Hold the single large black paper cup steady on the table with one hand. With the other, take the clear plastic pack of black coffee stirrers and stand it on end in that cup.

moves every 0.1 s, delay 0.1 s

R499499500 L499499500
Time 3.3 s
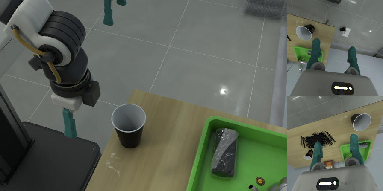C552 R464635338500600500532500595072e399540351 L476631415500600500532500595072e414537439

R499500501501502500500 L502500498500502499500
R499501502503504500500 L507501495500505498500
R500504503507507501500 L515502491500509497500
R500506505510511502500 L523504487501513495500
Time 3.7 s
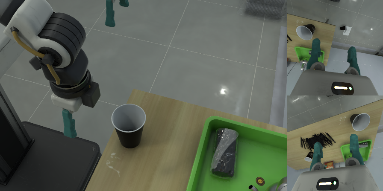C552 R464636338499600505537496593072e400541351 L479632413502600500539499592072e417537437

R500506506511514502500 L528505484501516494500
R500506506512514502500 L528505483501517494500
R500506506513514502500 L528504483500517493500
R500506506512514502500 L528504483500517493500
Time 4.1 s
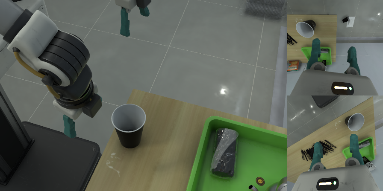C552 R464639341499597523556482581072e403543347 L492635406511599500560494580072e426540433

R500506506512514502500 L528504484501517493500
R500507506512514502500 L529505483501518493500
R500506506512514502500 L529505483500518493500
R501506506512514502500 L529505482500517493500
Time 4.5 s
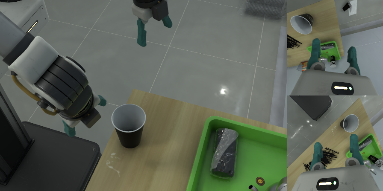C552 R465642343501593537570473566072e406544345 L503637399518598498575487564072e433543430

R501506506512514501500 L529504483500517493500
R501506506512514501500 L529504483500517493500
R500506505512514502500 L528504483500517493500
R500506505512514502500 L528504483500518493500
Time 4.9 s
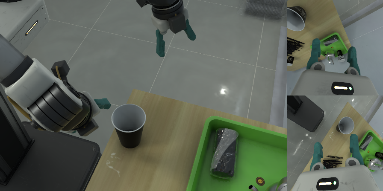C552 R465645345509584554584465540072e408547340 L517639391526596492589479540072e443550427

R501505506512514502500e501507482 L528504483500517493500
R501505506512514502500e499508479 L529504484501517493500
R501506505512514502500e499509479 L529505483501517493500
R501506505512514501500e498509479 L528505483500517493500
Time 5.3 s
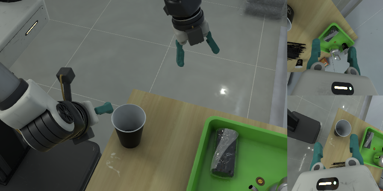C552 R466648348519574565592463515072e408550332 L530642383532594486594470516072e452558425

R501505505512514501500e497510478 L528504483500517493500
R501505505512514502500e496511478 L528504483500517493500
R501506505512514502500e495513477 L528504482500517493500
R501506505513514502500e494514476 L528504483500517493500
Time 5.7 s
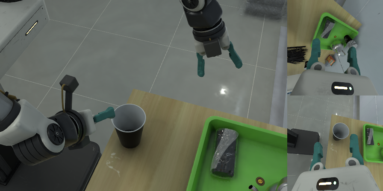C552 R467651350531562572593465489072e406554323 L543644375536591478592462492072e460570424

R501505504512515502500e493515475 L523503486500514494500
R501505505512515502500e491516475 L516502491500510496500
R501505505512514501500e490519474 L508500495499506497500
R501505504512514501500e490521475 L503499499
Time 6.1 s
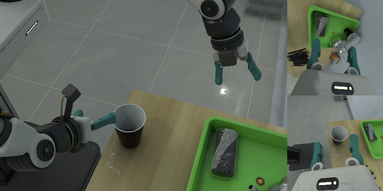C552 R468653351544551574590472467072e404559315 L550646371537589473588457478072e464578423

R501505504512514502500
R501506504512514502500
R502506504512514502500
R502506504512514502500
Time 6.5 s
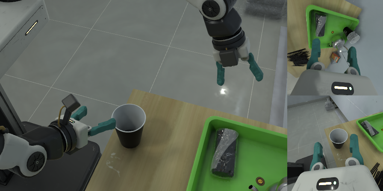C552 R469656353559538571580484442072e399569304 L551646371538588472587456478072e465580423

R501506505512514502500
R501505504511514501500
R500504503509512501500
R500503502506508501500
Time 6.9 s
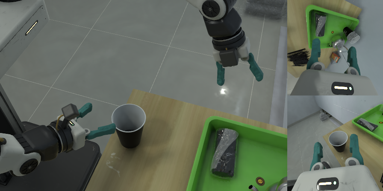C552 R470659354572529563567497426072e395579297 L551646371538588472587456478072e465580423

R500502502504505501500
hold
R499499501
hold
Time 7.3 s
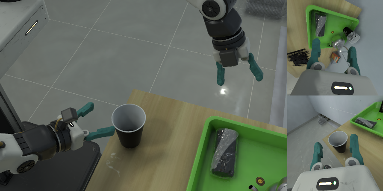C552 R470660355574527561564500423072e395582296 L551646371538588472587456478072e465580423

hold
hold
hold
R499498502 L498498502
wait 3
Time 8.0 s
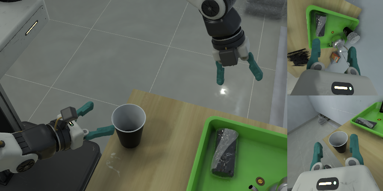C552 R470659355574527561564500423072e395581296 L550645371538588472587456478072e465579423

R499500501
R499503501e500505500 L499503501e500506499
R499509501e500511500 L498509501e500513499
R499516501e501517501 L498516501e500520499
R500521501e501522500 L499521501e501525499
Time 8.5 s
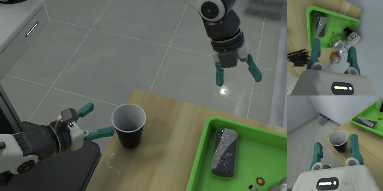C552 R470662355574527561564500423072e394586296 L550648371538588472587456478072e465583423

R500526500e502527499 L499526501e502527499
R499528500e503529498 L499528501e502527499
R499525501e502526499 L499525501e502526499
R499521501e501522500 L499520501e501524499
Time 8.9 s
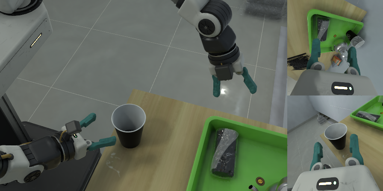C552 R470673355574527561564500423072e395595296 L550659371537588472587456478072e465591423

R499521501e501522500 L499520501e501524499
R499520501e501522500 L499520501e501524499
R499520501e501521500 L499520501e501523499
R499519500e500520500 L499519501e500522499
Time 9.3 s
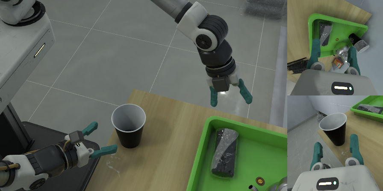C552 R470683355574527561564500423072e395606296 L550669371538588472587456478072e465603423

R499519501e500521500 L499519500e501523499
R499519501e501521500 L499519500e501523500
R500518501e501519500 L499517501e501521500
R500514500e500515502 L499513502e500519500
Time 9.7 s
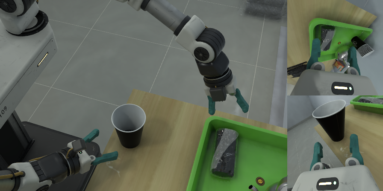C552 R470692355574527561564500423072e395615296 L550678371538588472587456478072e465612423

R499507501e499508502 L499507501e499513499
R499501501e499503501 Le500506499
hold
hold
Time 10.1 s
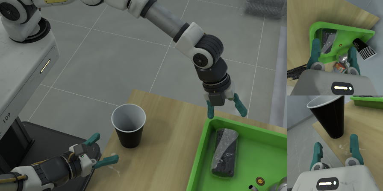C552 R470695355574528561564500423072e394617296 L550681371538588472587456478072e465615423

hold
R500500502 L499499501
R504501505
R509502509 L499500501
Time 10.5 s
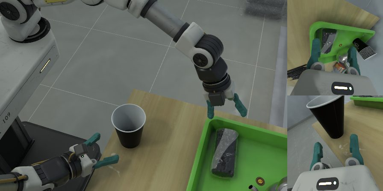C552 R470695355574527561564500423072e395617296 L550681371538588472587456478072e465615423

R516505514 L500504499
R520507518 L502510496501499501500
R520505518 L503517493
R517502515499500500500 L503521492500499501500
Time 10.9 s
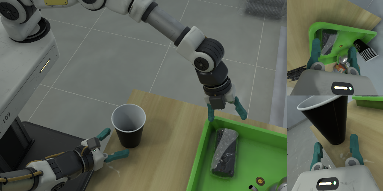C552 R479698362574527562564500423072e402624297 L551685369537589473588457478072e466620421

R514501512 L501519494
R512500511 L500516497
R509500509 L500514498
R505500506500500500494 L500514498500500500496
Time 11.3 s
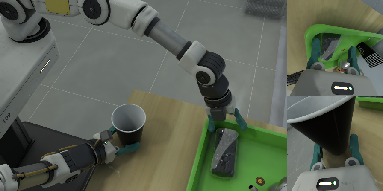C552 R484698367574528561564500423072e406626299 L552692367536589473588458479072e466626419

L499511499
R500499501500500500488 L498508500500500500487
L499507499
L500509499500500499479
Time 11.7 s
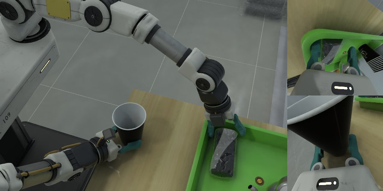C552 R485698368574528562564500423064e408626299 L552698366536590474588458479059e467632417

R500499500500500500494 L501506499
L501503499500500500490
L500501500
R499500501500500500490 L500502500500500500490
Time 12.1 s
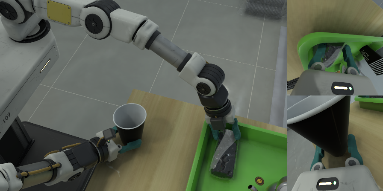C552 R485698368574528562564500423060e408626299 L553700365536589474588458479041e467636416

L499502501500500500490
R499500501500500500505 L498502501500500500490
L499502501500500499490
R499501501500500500505
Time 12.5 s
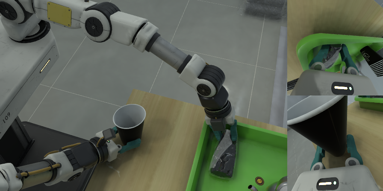C552 R485699368574528562564500423062e408627299 L553701365536589474588458479022e467637415

hold
L498500501
L498500501500500500493
R500499500499500500496
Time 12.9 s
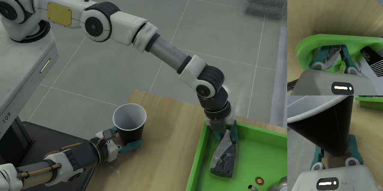C552 R485699368574527562564500423062e408627299 L553701365537589474588458479018e467637415

hold
hold
R499499501500500500496
R499499501500500500490
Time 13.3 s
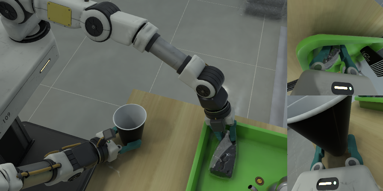C552 R485699367574528562564500423060e408626299 L553701365537589474588458479016e467637415

R500499501500500499510
hold
R499499501500500500500
R499499501500500500505
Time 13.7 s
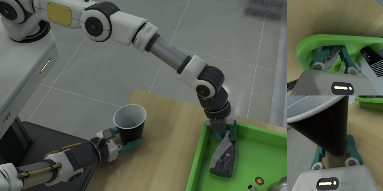C552 R485699368574527562564499423054e408627299 L553701365537589474588458479016e467637415

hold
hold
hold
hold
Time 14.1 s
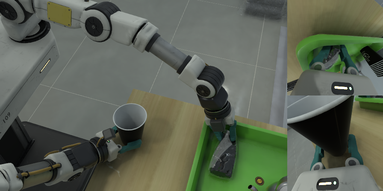C552 R485699368574527562564500423062e408627299 L553701365537589474588458479016e467637415

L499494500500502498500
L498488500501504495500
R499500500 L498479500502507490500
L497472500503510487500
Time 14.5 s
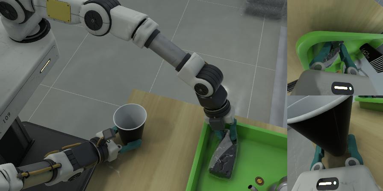C552 R485699368574527562564500423061e408627299 L553697365542587473583451473015e466628417

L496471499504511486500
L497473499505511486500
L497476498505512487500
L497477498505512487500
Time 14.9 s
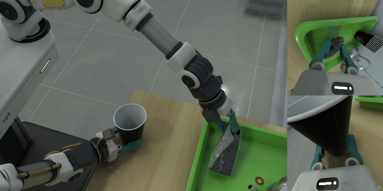C552 R485699368574527562564500423060e408627299 L552685364554579470565438456019e463614419

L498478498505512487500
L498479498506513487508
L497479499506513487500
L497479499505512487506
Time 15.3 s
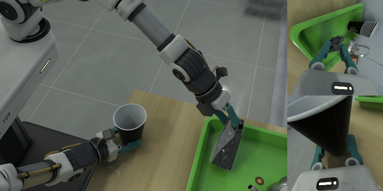C552 R485699368574527562564500423060e408627299 L551678363562571466546433442020e460608419

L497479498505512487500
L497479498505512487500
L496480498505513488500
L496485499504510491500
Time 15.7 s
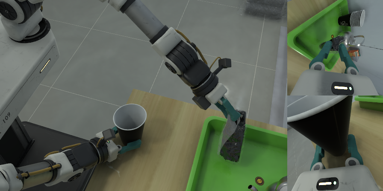C552 R485699368574527562564500423060e408627299 L550669362568562460521432430016e456602420

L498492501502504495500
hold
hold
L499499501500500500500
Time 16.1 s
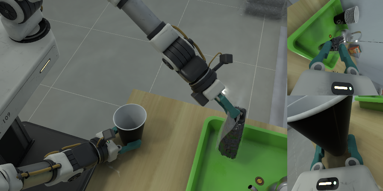C552 R485699367574527562564500423060e408627299 L550666362569558457512433427016e455599421

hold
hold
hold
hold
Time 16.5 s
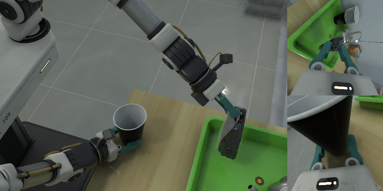C552 R485699368574527562564500423060e408627299 L550666362569558457512433427016e455599421

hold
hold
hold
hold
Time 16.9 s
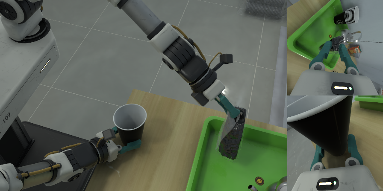C552 R485699368574527562564500423060e408627299 L550666362569558457512433427016e455599421

L490495500500501498500
L479491499501503496500
L465484497503506494500
L456480497504508492500
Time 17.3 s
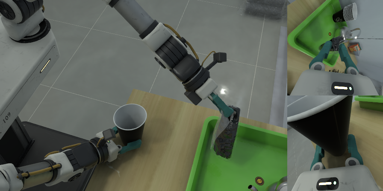C552 R485699368574527562564500423060e408627299 L541663361570556455505434425016e446593417

L455478499504511490500
L460479500504513490500
L469483501504514490500
L476485501505515489500
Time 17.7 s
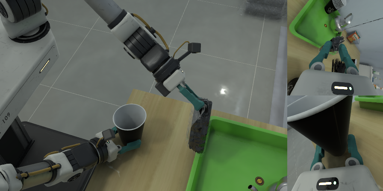C552 R485699368574527562564499423060e408627299 L525654360569548446481440423016e432583416

L480487501505516489500
L483488502504517490500
L485488503504517490500
L485489504505516490500
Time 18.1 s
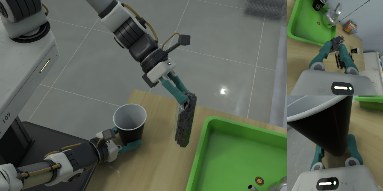C552 R485699368574527562564500423060e408627299 L518650361562543435458448426016e429580420

L485489503505516490500
L486489503504517490500
L486489503504517490500
L486489504504517490500
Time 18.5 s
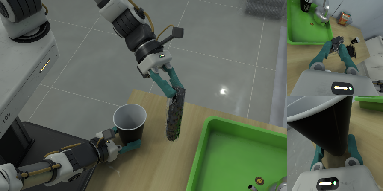C552 R485699368574527562564500423060e408627299 L511645362550539423432463437016e426578425

L485489503504516489500
L485489504504516489500
L483490504504517490500
L480492505505517491500
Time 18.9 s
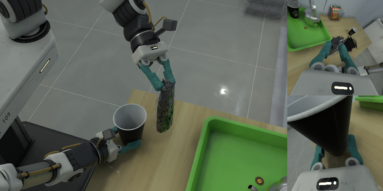C552 R485699368574527562564500423060e408627299 L505641363537538415414478454016e425576428

L476494506504517490500
L473496507503517490500
L468499508503517491500
L466502508503517492500
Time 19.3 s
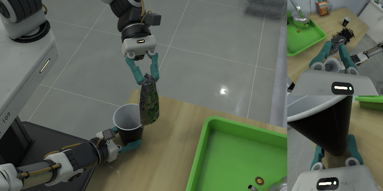C552 R485699368574527562564500423060e408627299 L495639365523538410404492472016e422575431

L472502507502514494500
L481501505501509496500
L489501503
hold
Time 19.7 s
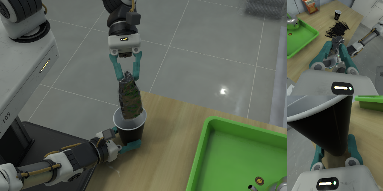C552 R485699368574527562564500423060e408627299 L484641367511539409401500488016e418573434

L499499501500501500500
hold
hold
hold
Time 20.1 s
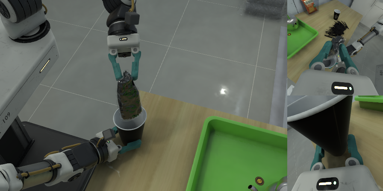C552 R485699368574527562564500423060e408627299 L484641367510539409401500489016e419573434

hold
hold
hold
hold
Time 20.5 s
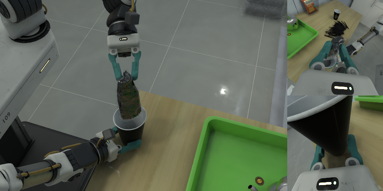C552 R485699368574527562564500423060e408627299 L484640367510539409401500489016e419573434

hold
hold
hold
hold
L499505502
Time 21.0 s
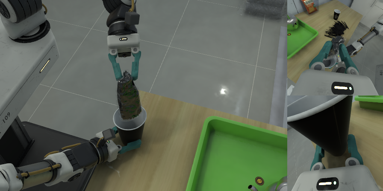C552 R485699368574527562564500423060e408627299 L484640367510539409401500489016e419573434

L499512504501500501500
L499523504501500502500
L499532503501500502500
L500538502501500501500
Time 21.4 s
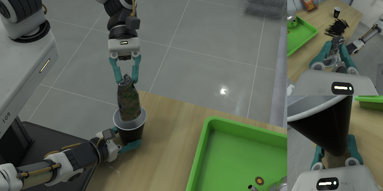C552 R485699368574527562564499423060e408627299 L484646368509540409401499489016e421574432

L500539501
L500538500501500501500
L500534500
L499527501
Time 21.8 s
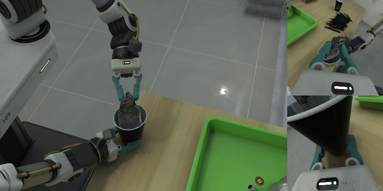C552 R485699368574527562564500423060e408627299 L485663368508541409401497490016e432580425

L499520502
L499513501
L499508501
hold
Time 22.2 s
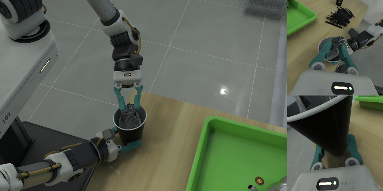C552 R485699368574527562564500423060e408627299 L485673368508542409401497489016e438585420

hold
L499500500
hold
L499499500500500500540
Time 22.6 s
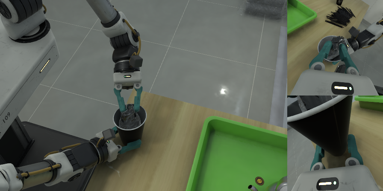C552 R485699368574527562564500423060e408627299 L485674368508542409401497489016e439585420

L499499501500500500540
L499499501500500500540
L500499501500500500540
L500499501500500500540
L499499501500500500540
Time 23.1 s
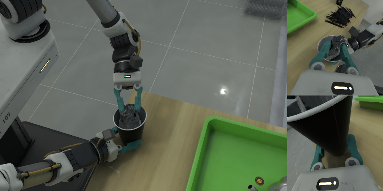C552 R485699368574527562564500423060e408627299 L485673368508542410401497489043e439585420

L499499500500500500517
hold
hold
hold
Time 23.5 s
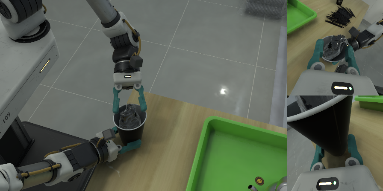C552 R485699368574527562564500423060e408627299 L485673368508542410401496489056e438585420

hold
hold
R499499501500500500512 L499499502
L499498506
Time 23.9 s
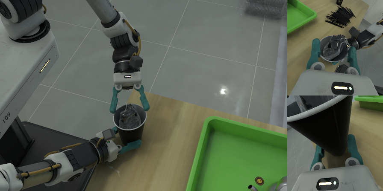C552 R485699368574527562564500423060e408627299 L485673368508542410401497489072e438585420

L498497511
L498495518
R499499500 L498492524
R496498497 L497489528
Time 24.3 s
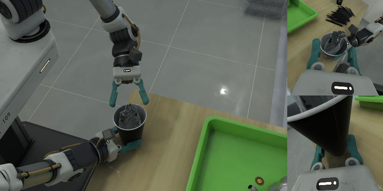C552 R485699368574527562564500423060e408627299 L484672374508542410401497489072e438584422

R491496494 L497486529
R486494489 L497483530
R481493486 L497481530
R479490484 L497485523
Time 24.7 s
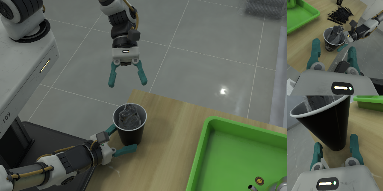C552 R481697364574527561564499423072e405624298 L483666386509542410401497489072e434580428

R478487483 L498490515
R477484482 L499495508
R477482482
R482484486
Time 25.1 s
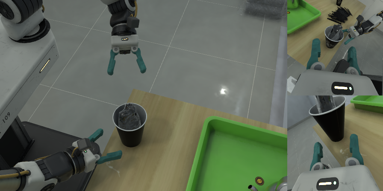C552 R471691356574528561564499423072e395616297 L482662392508542410401497489072e431578432

R488489491
R494494497
hold
hold
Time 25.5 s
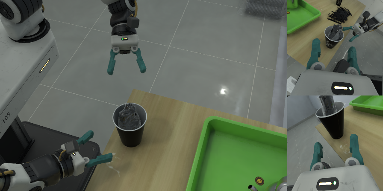C552 R467688352574528561564500423072e390609299 L482662392508542410401496489072e431578432

hold
hold
hold
hold
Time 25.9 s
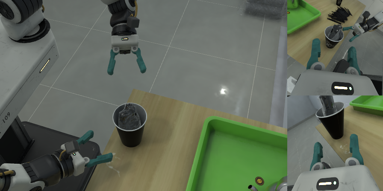C552 R467688352574527562564500423072e390609299 L482662392508542410401496489072e431578432

hold
hold
hold
hold
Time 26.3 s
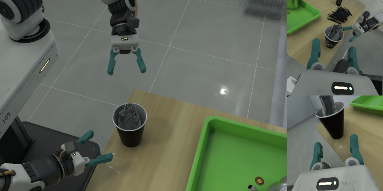C552 R467688352574527562564500423072e390609299 L482662392508542410401496489072e431578432

done
